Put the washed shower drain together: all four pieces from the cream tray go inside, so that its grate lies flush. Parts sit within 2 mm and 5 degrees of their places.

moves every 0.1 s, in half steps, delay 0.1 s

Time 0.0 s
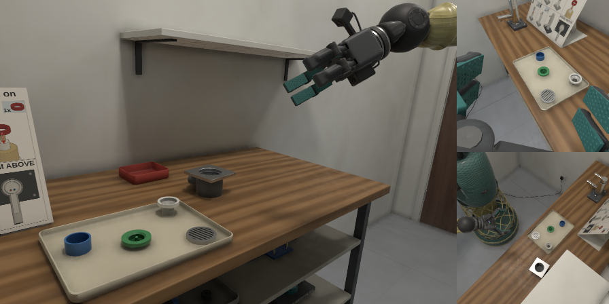C514 R529506396416549476493534594112e696468418

hold
R499500498
R497502500
R491504502500500497500
R487506503502500496500
R481508503503500495500e477490507
R477510507503502492500e469490511
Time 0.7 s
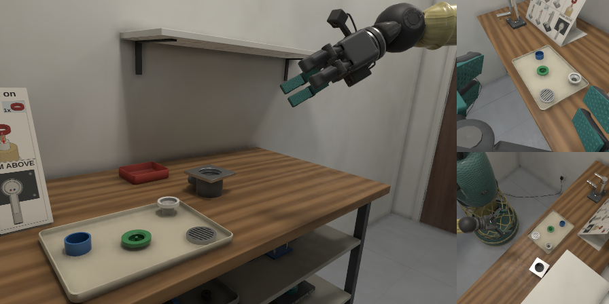C514 R526507396417551477494533594112e693466419

R472514508502502490500e462486511
R467516508504502489500e455482512
R461518507505502490500e450480512
R458520510505502488500e442480513
R453522509505502488500e437480512
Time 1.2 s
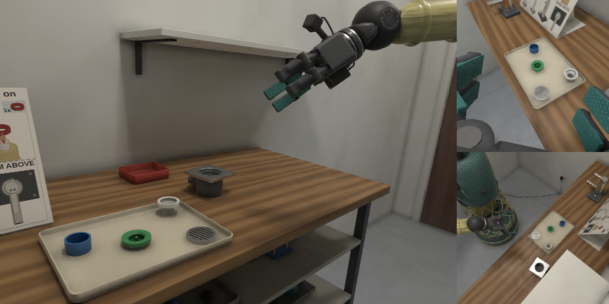C514 R518511399422559480498531595112e683463422

R447524509507502486500e427480513
R444526506507504486500e423482511
R441528506508504488500e420482511
R437528504508506488500e414486511
R433530502509506487500e407488509
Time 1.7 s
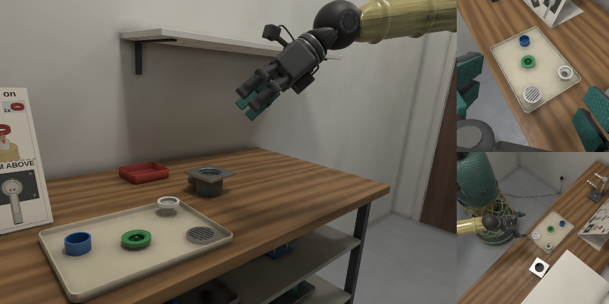C514 R504518401429569485504525597112e664459425

R428532499509506487500e405492506
R426532498509506489500e403494504
R425532493509506489500e402498503
R424532489509506492500e401502498
R422532486509508492500e401506496
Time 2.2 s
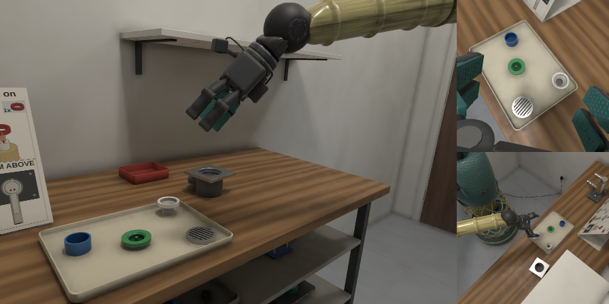C514 R484527400438578494512516598112e638457427

R422532483510508494500e401510493
R424530479509508495500e403512492
R425530475507508496500e406516489
R425528472509508498500e409516486
R428526469509506498500e415520484
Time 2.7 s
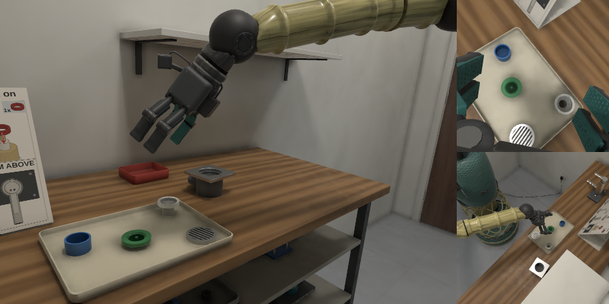C514 R463535395442582504519508598112e611460426

R433524468507506499500e419520483
R437524467507508502500e426520482
R443522467505508503500e435520482
R446520468504506502500e439522481
R451516471504504502500e445520482
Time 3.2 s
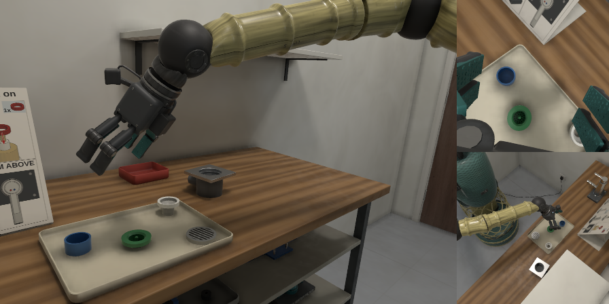C514 R446542387443581513525503597112e590466421

R458516470504504502500e452518484
R464512473503504503500e457516484
R469510476503504503500e464514486
R476508481e472512489
R481504484501502502500e479510491
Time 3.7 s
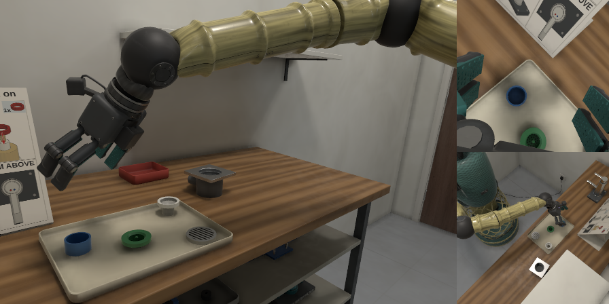C514 R436545380443580517529500596112e577471416

R488504489501502502500
hold
hold
hold
R499512498500500500467
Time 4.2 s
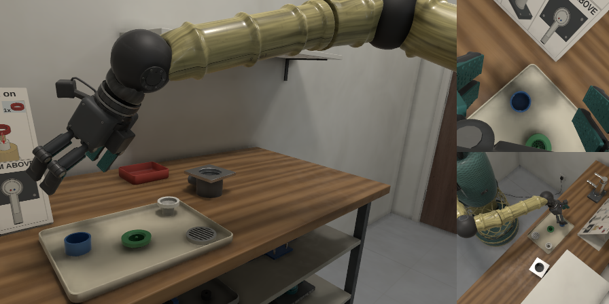C514 R434546378442580518530500595112e574472415

R497528497500500500460
R499550498500500500460
R499566498500500500460
R499570498
R500562497
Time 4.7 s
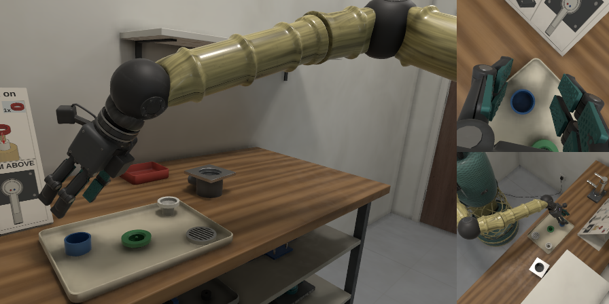C514 R433558378443580518530500595058e571477415

R500544497
R500526500
R500512500
R500504500
hold
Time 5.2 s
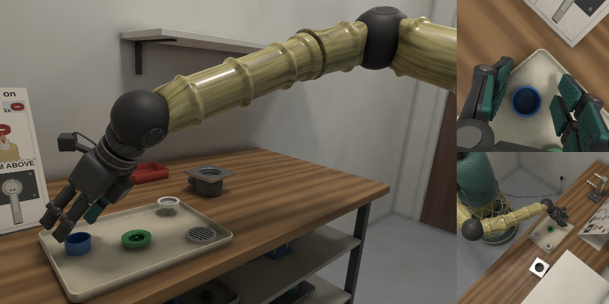C514 R433567378443580518530500595058e569482416

hold
R503508500
R503518500
R502520499
R500514500
R500506500
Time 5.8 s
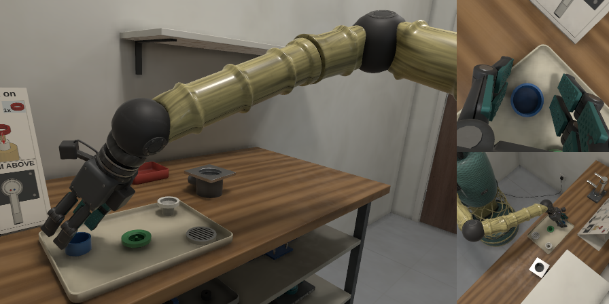C514 R433570378443580518530500595058e569484416

R500502500
R500500500500500500460
R500500500500500500460
R500500500500500500460
R500500500500500500460
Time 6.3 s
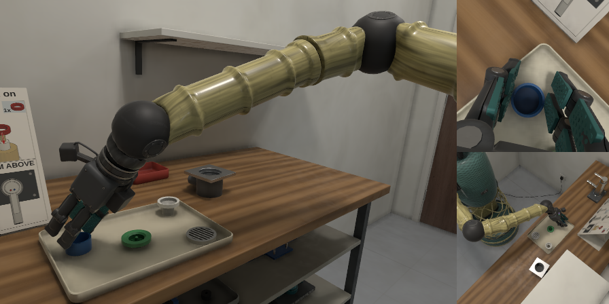C514 R433570378443580518530500595042e569484416

R500502500500500500490
R500502500500500500490
R500502500500500500490
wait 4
R500486500
R501466502
R509436511500502500500
R518420524
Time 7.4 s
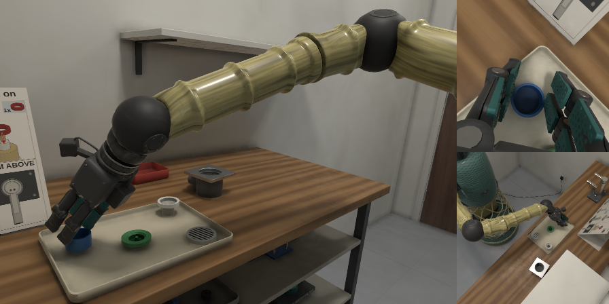C514 R433567378442580518530500595041e569483416

R533426551500502500500
R548444574500502500500e571478534
R557464588500504500500e582490540
R563476594
R563486594
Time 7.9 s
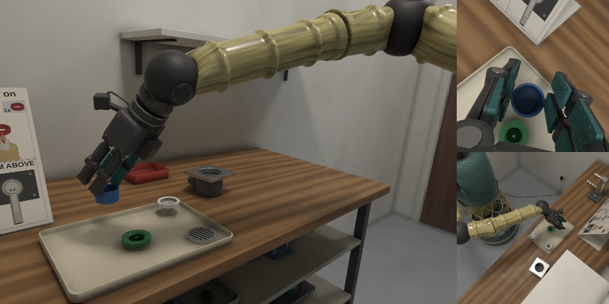C514 R444551393443580519532500595041e585475423

R563490594499504498500
R564494595
R561496595502504499500
R563498594502504499500
R563498594500504500500e575516522
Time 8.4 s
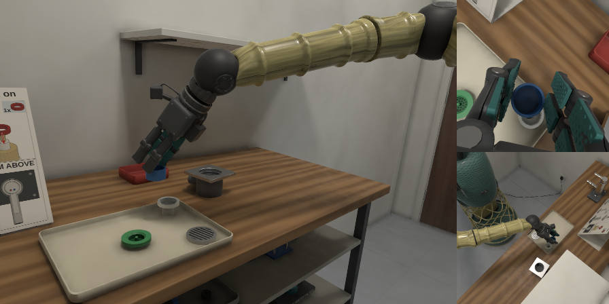C514 R461548419443580521535500594041e608475431

R564500595500504500500e576520521
R563502594500504500500e571520518
R561504592
R560506588500504500500
R553512576
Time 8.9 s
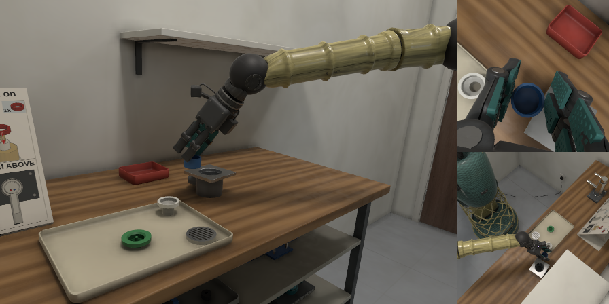C514 R478548444444580523538500593041e628480436

R540514561502502499500
R523518536
R512516516
R504510505
R500504500
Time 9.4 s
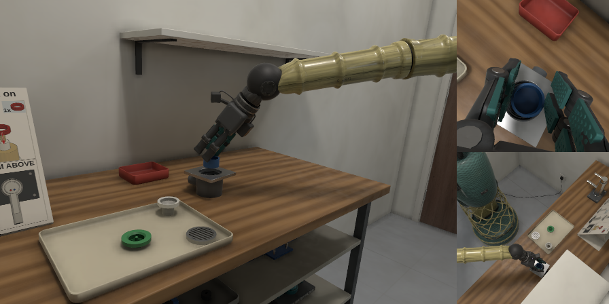C514 R487552458445580524539500592041e637484438

hold
hold
hold
hold
R497506497
R496516495
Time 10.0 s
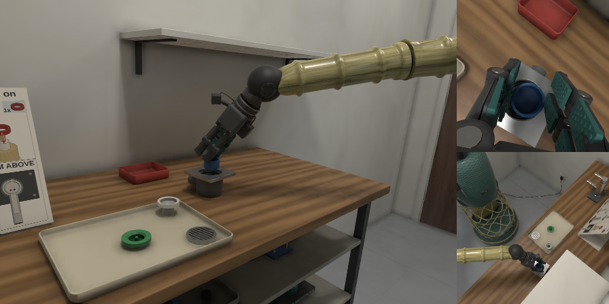C514 R487553458445580524539500592041e637484438

R497526497
R499530498
R499524498
R499516498
hold
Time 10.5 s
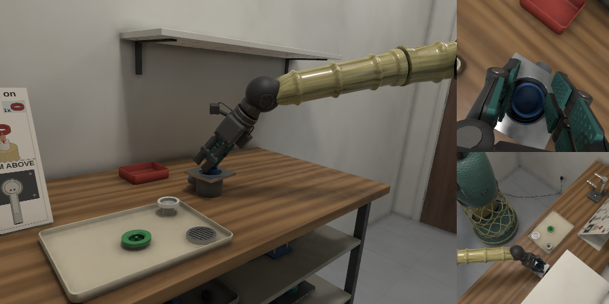C514 R487560458445580524539500592041e635486438

hold
hold
R500500500
R500500500500500500511
hold
hold
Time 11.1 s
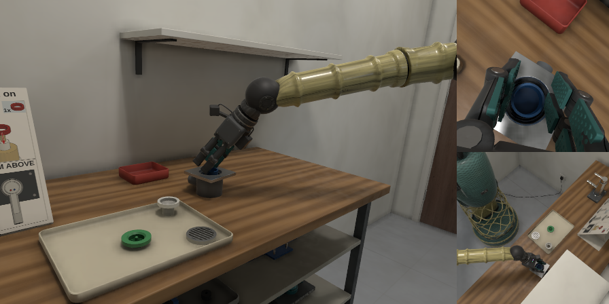C514 R487560458445580524539500592048e635486439

hold
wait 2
R499488498500502500505
R496474493500504500509
R484466472500504500500
R471468448500506500503e469478492
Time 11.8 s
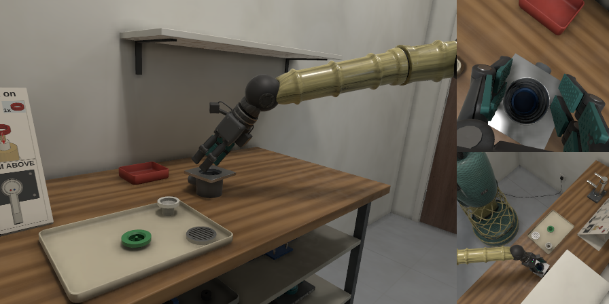C514 R486558457445580525541500591062e635485438

R458478428500508500500e455480491
R451490416500508500500
R448498413500508500500
R450502411500508500500
R452510414499508498500
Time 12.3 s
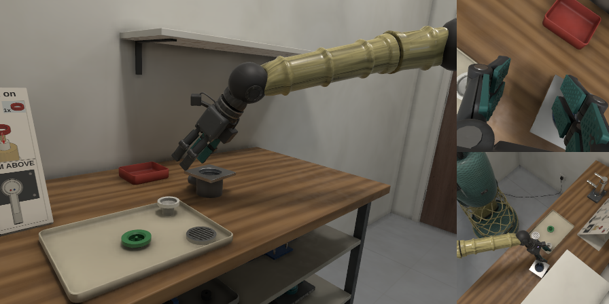C514 R476553439446580528547500589065e622479435

R456518422499506498500
R467532444500506500500
R481542466500506500500
R493538485500504500500
R499526496
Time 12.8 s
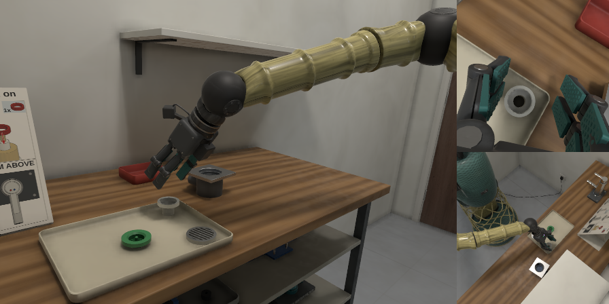C514 R466559421449580531552500585065e606478432

hold
R502504499
hold
hold
R499506498
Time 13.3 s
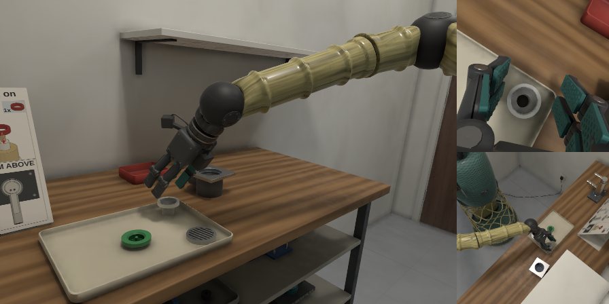C514 R466563421449580532553500585065e605480432

R499514496
R499522496
R500524497
R500518500
R500510500
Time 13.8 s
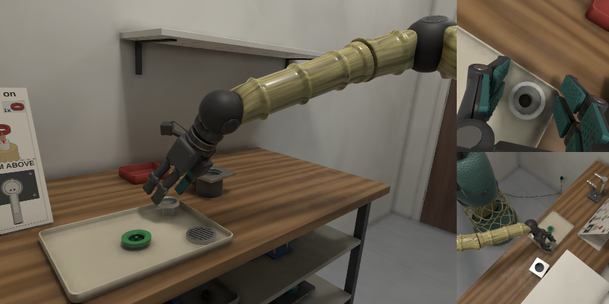C514 R466567420449580531553500585065e604482432

hold
hold
R499500498500500500460
R499500498500500500460
R500500500500500500460
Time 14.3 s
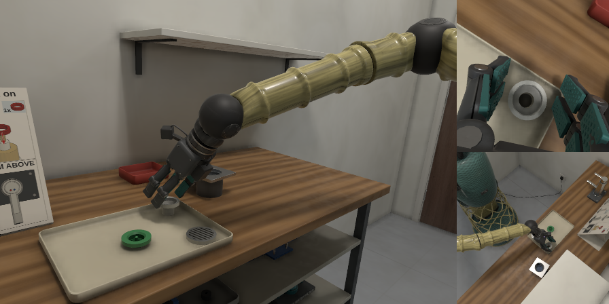C514 R466569420449580532553500585060e604483433

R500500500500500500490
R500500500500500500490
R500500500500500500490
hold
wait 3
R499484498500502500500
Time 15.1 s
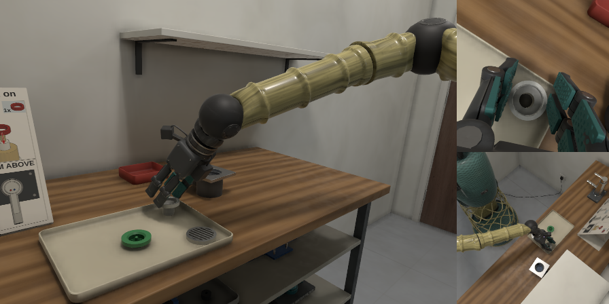C514 R466569420449580531553500585048e604483433

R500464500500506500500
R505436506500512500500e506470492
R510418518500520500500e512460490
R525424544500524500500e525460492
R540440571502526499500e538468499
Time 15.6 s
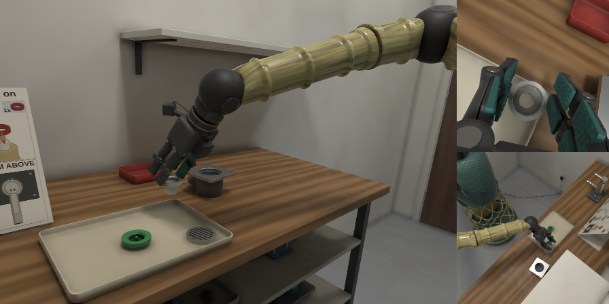C514 R467554423453580537562501579048e606477431

R549462590502528499500
R553480597500530500500
R552494597500530500500
R553500592502528499500
R545506580502526499500
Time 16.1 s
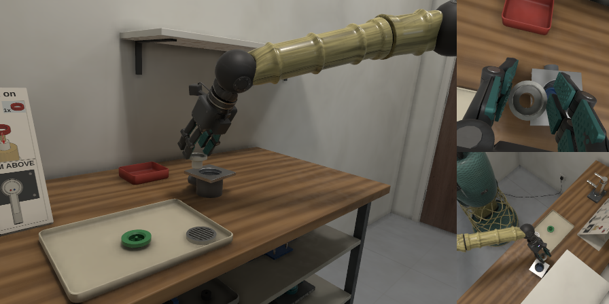C514 R481548447464580547580501560048e616472432

R535514562500522500500
R520522535502516499500
R509520513502510499500
R500512500
hold
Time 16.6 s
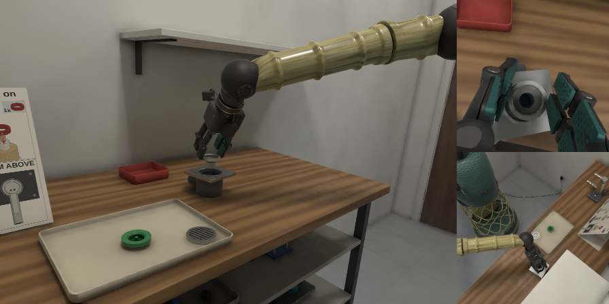C514 R487552459472580553588500547048e619474433

hold
hold
R500510497
R500520497
R502530499
R500534500
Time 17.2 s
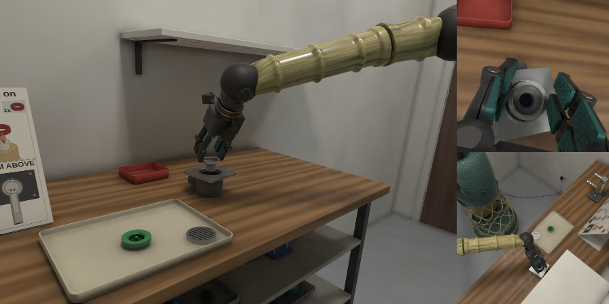C514 R487554458472580553588500547048e619475433

R499528498
R499516498
R500506497
hold
R500500500
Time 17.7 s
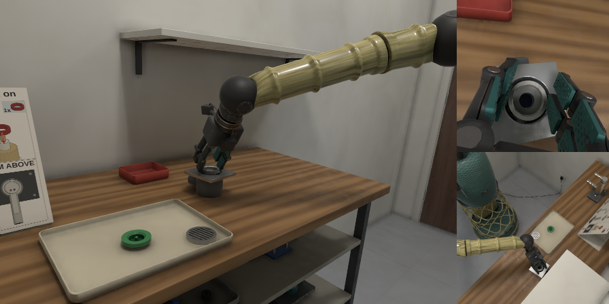C514 R487560458472580553588500547048e618478434

hold
hold
hold
R500500500500500500511
hold
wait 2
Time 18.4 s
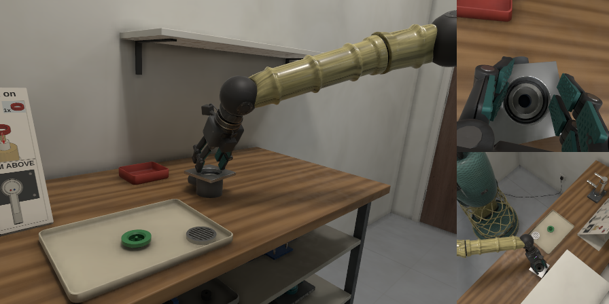C514 R487560459472580553588500547059e618478434

R499498498
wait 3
R500488497500496500503e510502502
R496474490500492500506
R486468465500488500500
R473472439500484500500
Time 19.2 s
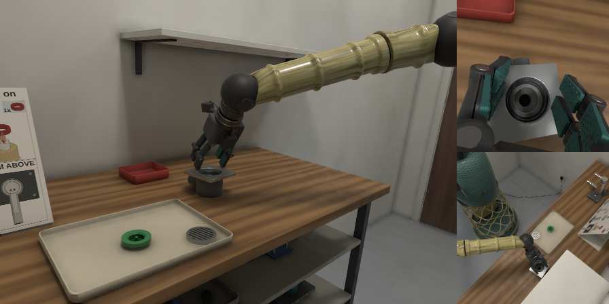C514 R487558458471580552587500550065e619477434

R462480416500480500500
R457488405500478500505
R458494402500478500500
R458498402500476500500
R459500401498474501500
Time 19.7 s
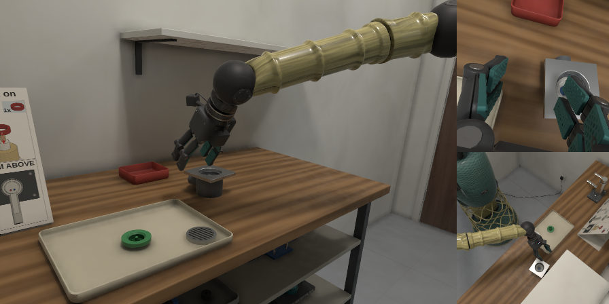C514 R478553436462580546577499564070e613473431

R459502401497474500500
R457504402499474498500e460504490
R456506400500474500500
R457510402498474501500
R459516401498474501500
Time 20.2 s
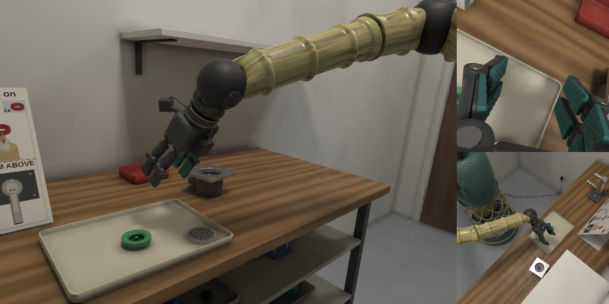C514 R466554410452580536559499581070e602472428

R463528408500478500500
R465538419500480500500
R477550446498480501500
R489554472498484501500
R498544491498490501500
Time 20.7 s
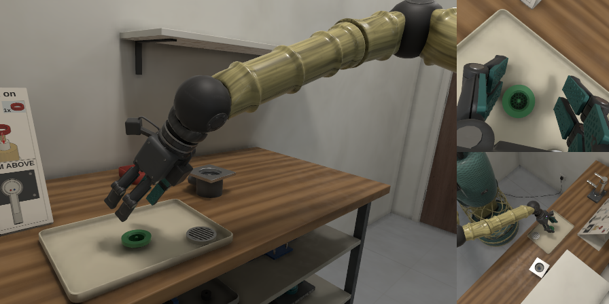C514 R457562387446580525542500591070e589476425

R499530498
R500514500
R501504502
hold
hold
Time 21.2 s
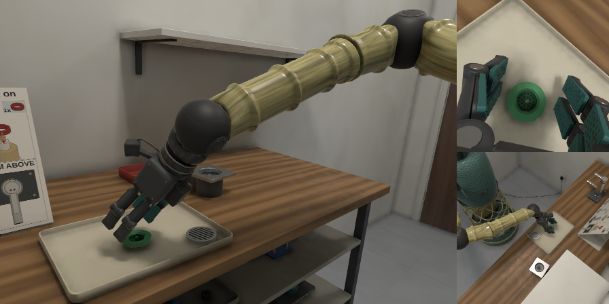C514 R456569386445580522537500593070e588481426

R500508500
R500516500
R502520499
R502514499
R499508498
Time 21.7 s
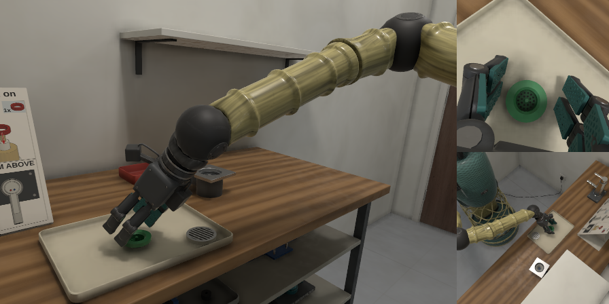C514 R457572387445580522538500593070e587482426

hold
R500500500
R500500500500500500460
R500500500500500500460
R500500500500500500460
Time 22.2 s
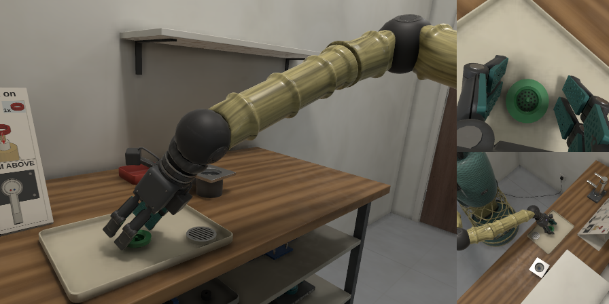C514 R457573386445580522538500593068e587483426

R500500500502500499460
R502500499500500500490
R502500499500500500490
R500500500500500500490
hold
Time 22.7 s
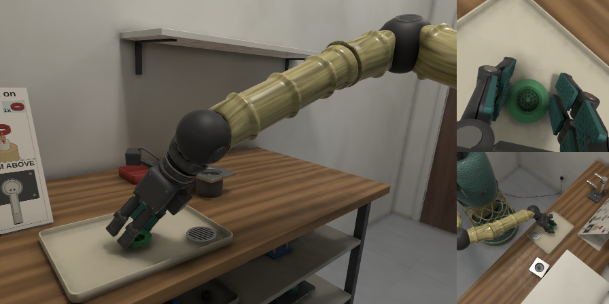C514 R457573386445580522537500593052e587483426

hold
hold
hold
R500486500
R501466502500502500500
R504440510500508500500e516470497
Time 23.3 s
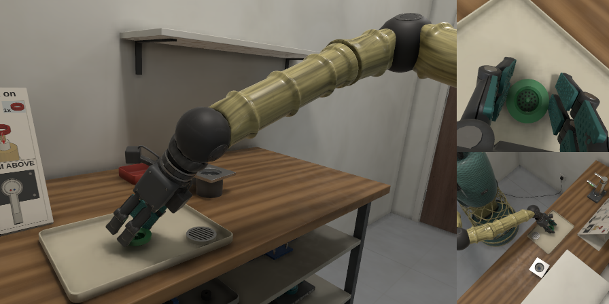C514 R457571387445580522538500593052e587482426

R508426522500514500500
R521430548500518500500
R533444575502522499500
R539462594500524500500
R540476598500524500500
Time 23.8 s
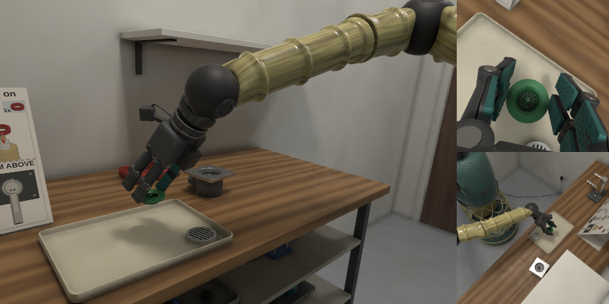C514 R462555399449580531551500586052e595473426

R541486599500526500500
R542492601502528499500
R542496601502528499500
R542496601502528499500e537506513
R544498600502528499500
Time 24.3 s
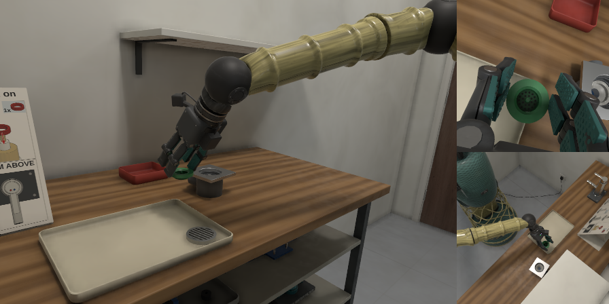C514 R473552426458580542571500571052e608472430

R544500600500526500500
R541502597500524500500
R539504591500524500500
R533510578502522499500
R525516560502518499500
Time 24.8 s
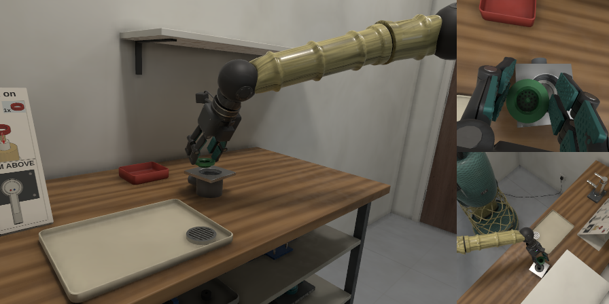C514 R485553452469581550585501553052e617474433

R513518534
R505518515
R503512503
hold
hold
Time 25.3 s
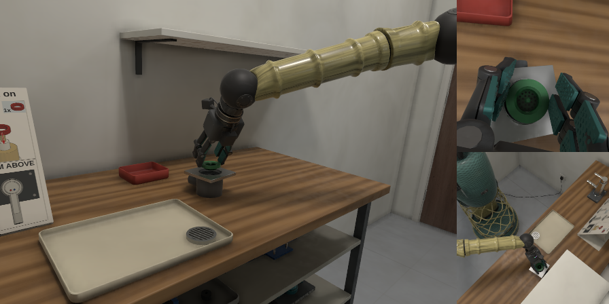C514 R487557459472581552588500548052e619476434

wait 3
R499508498
R499516498
R500518500
R500512500
R499506498
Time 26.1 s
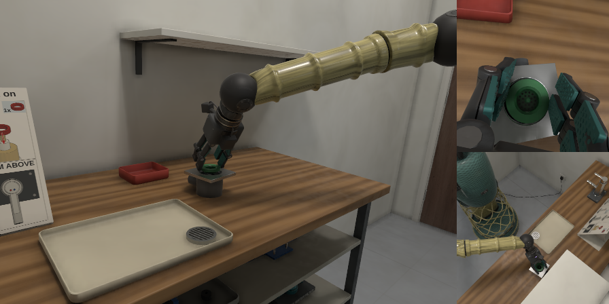C514 R487559459472581552588500548052e618478434

hold
hold
hold
R500500500500500500511
hold
hold
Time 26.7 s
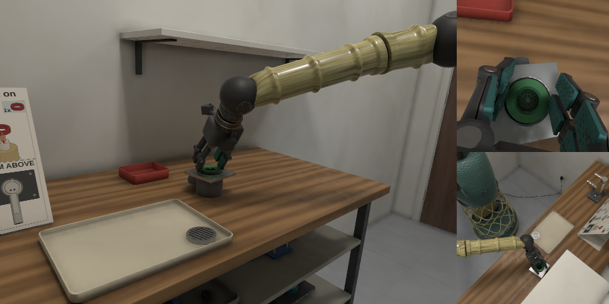C514 R487560459472581552588500548054e618478434

hold
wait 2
R500490497500496500500
R500480494500492500504
R500472482500484500500
R498470464500478500505
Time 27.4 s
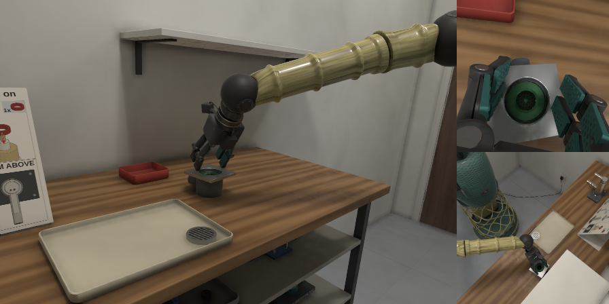C514 R487558458470581551587500550064e619477434

R498476443500472500500
R498486428500470500500
R497492418500468500500e521500503
R498494415499466498503
R498498415499464498500
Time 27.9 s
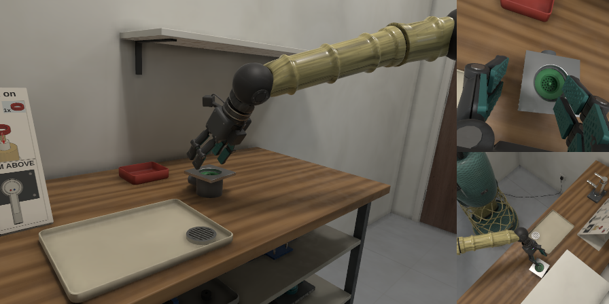C514 R487553442458580543571499570069e625474434

R498500415497462500500
R498500415497462500500
R498502415500462500500
R498504415500462500500
R498508415497462500500
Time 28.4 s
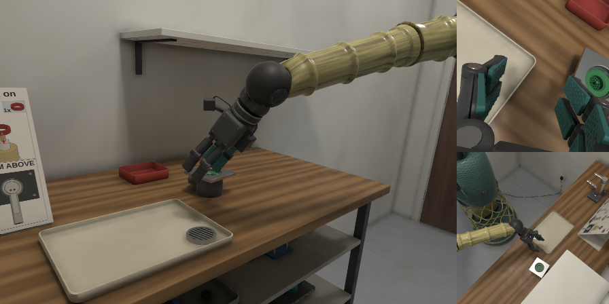C514 R486553420447581526544499590072e628474434

R499516416497464500500
R500522421499466498500e491518505
R499534435499468498500
R498542452497470500500
R501544473498476501500
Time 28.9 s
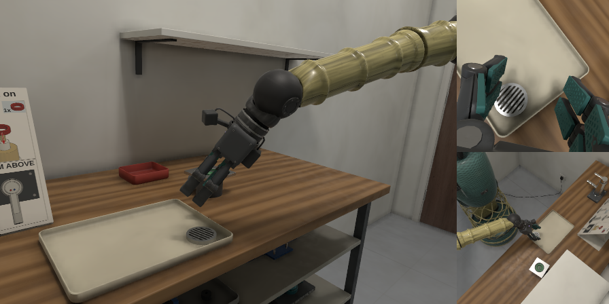C514 R486558399442581508513499599072e627477435

R501540489500480500500
R499530496500488500500
R499520498
hold
hold
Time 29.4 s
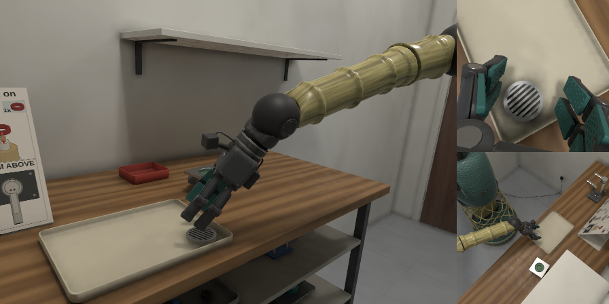C514 R486567395441581499498500600072e626483437

R500500500
hold
R500502500
R499508498
R497518497
R497526497
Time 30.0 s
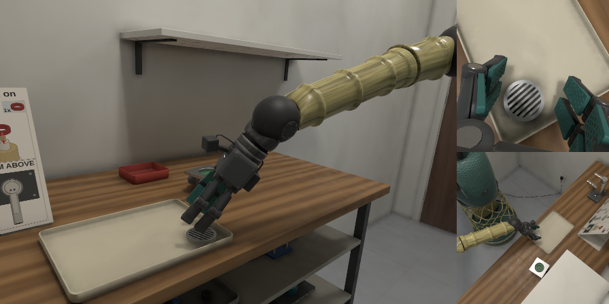C514 R486568395441581499498500600072e625483437

R499528498
R502522499
R502514499
hold
R499502498
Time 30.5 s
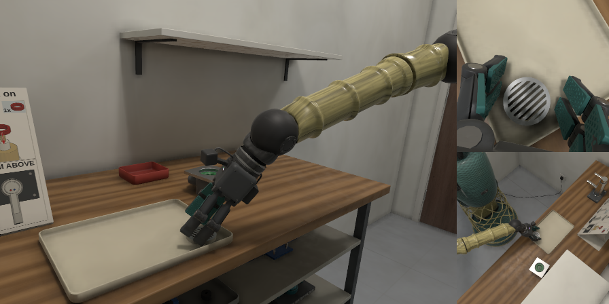C514 R486574395441581499498500600072e624487438

R499500498500500500460
R500500500500500500460
R500500500500500500460
R500500500500500500460
R500500500500500500490
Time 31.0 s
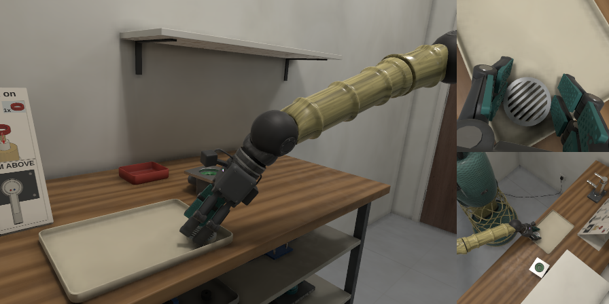C514 R486575395441581499498500600059e624487438

R500500500500500500490
R499500498500500500490
hold
hold
R500500500
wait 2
R500492500
R500482500
R500466500500506500500
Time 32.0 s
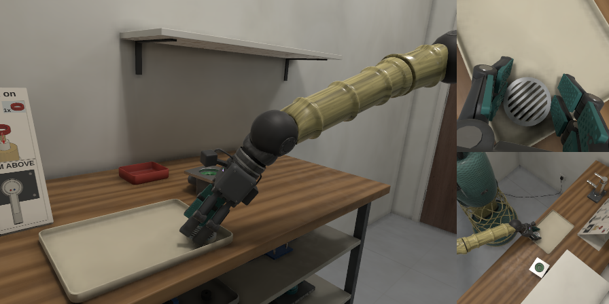C514 R486574395441581499498500600058e624486438

R500452503500514500500
R500440516500522500500
R499436530499526498500e511466491
R501444550500528500500e512474492
R499460567502530499500e512480495
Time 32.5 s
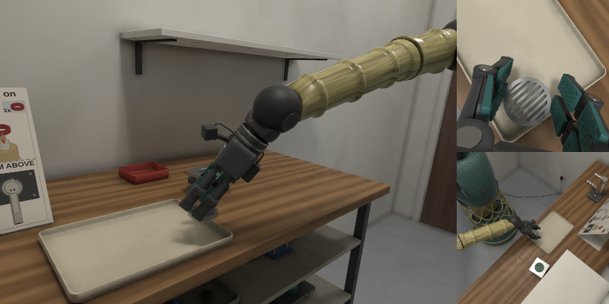C514 R486561398442581507512500599058e626479436

R499472575500532500500
R500480579500536500500
R503488580502536499500
R503492580503536500500
R501494581503538500500
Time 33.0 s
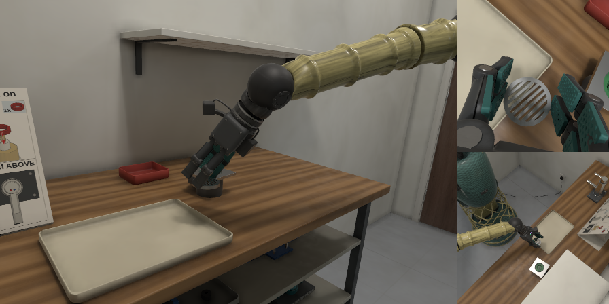C514 R486554418447582524542501591058e628475435

R501496581500538500500
R501496581500536500500
R503500580503536500500
R501502578503534500500
R502502575502532499500e480510501
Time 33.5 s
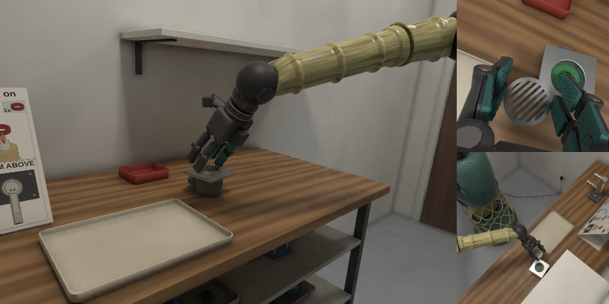C514 R487553440458581540569501572058e625474434

R501504568502530499500e480510501
R501508560500528500500
R501514544500522500500
R501518528502518499500
R500516516
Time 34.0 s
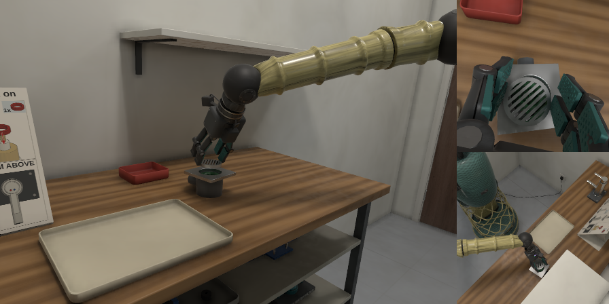C514 R487555457470582549586500552058e620477434

R500512506
R500506500501500502500
hold
hold
hold
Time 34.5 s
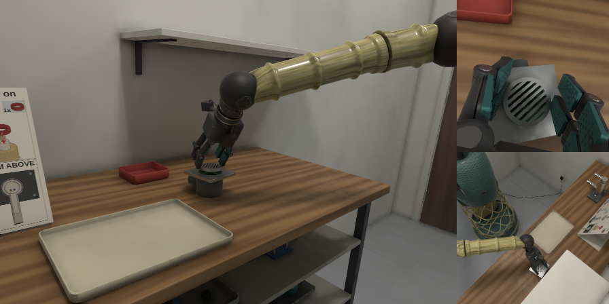C514 R487558459472581552588500548058e618478434

R500506497
R500510497
R499512498
R499508498
hold
R502500499
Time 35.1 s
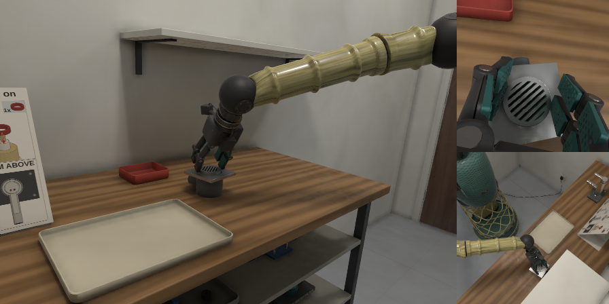C514 R487560459472581552588500548058e618479435

hold
R500500500
hold
hold
R499500498500500500511
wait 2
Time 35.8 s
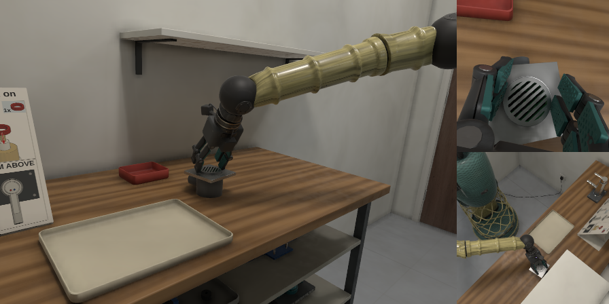C514 R487561459472581551588500548063e618479435

hold
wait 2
R500488500500500500511
R502474499500500500513
R505454493
R507438486500500500503
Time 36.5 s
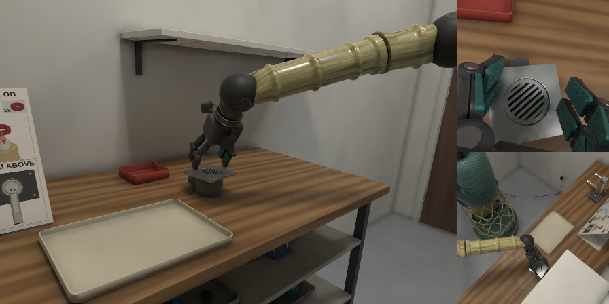C514 R487558459472581551588500548082e618478434

R512428477
R515428468499502498503
R517440467
R516456470500500500500
R511472480
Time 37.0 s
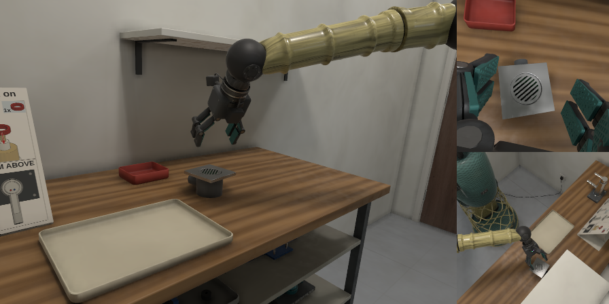C514 R491541452472581551588500547088e623468431

R508482485
hold
R500498497499500498503
hold
R499500498500500500500
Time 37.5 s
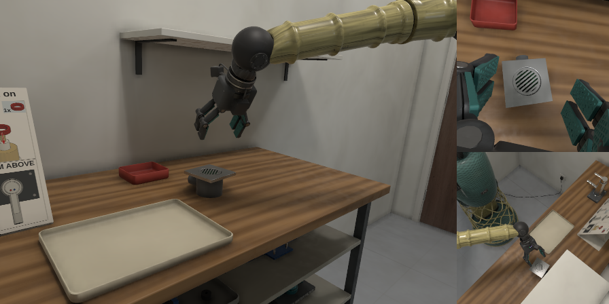C514 R493537449472581551588500547089e625465431

hold
hold
hold
hold
hold
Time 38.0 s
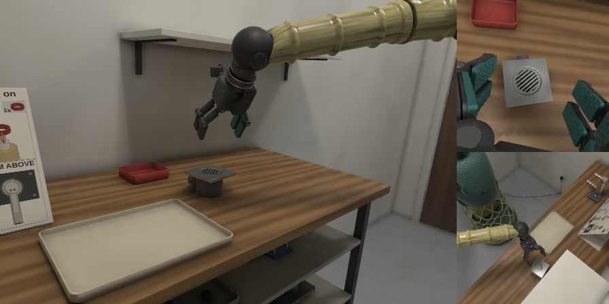C514 R493537449472581551588500547091e625465430

hold
hold
hold
hold
hold
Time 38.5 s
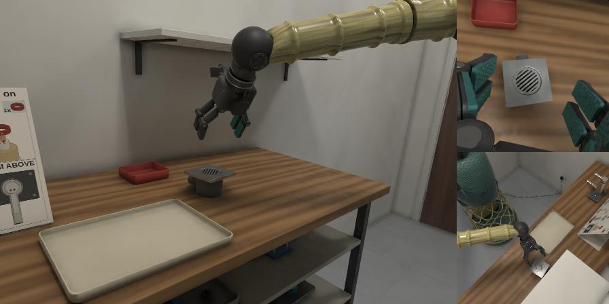C514 R493537449472581551588500547091e625465430

done
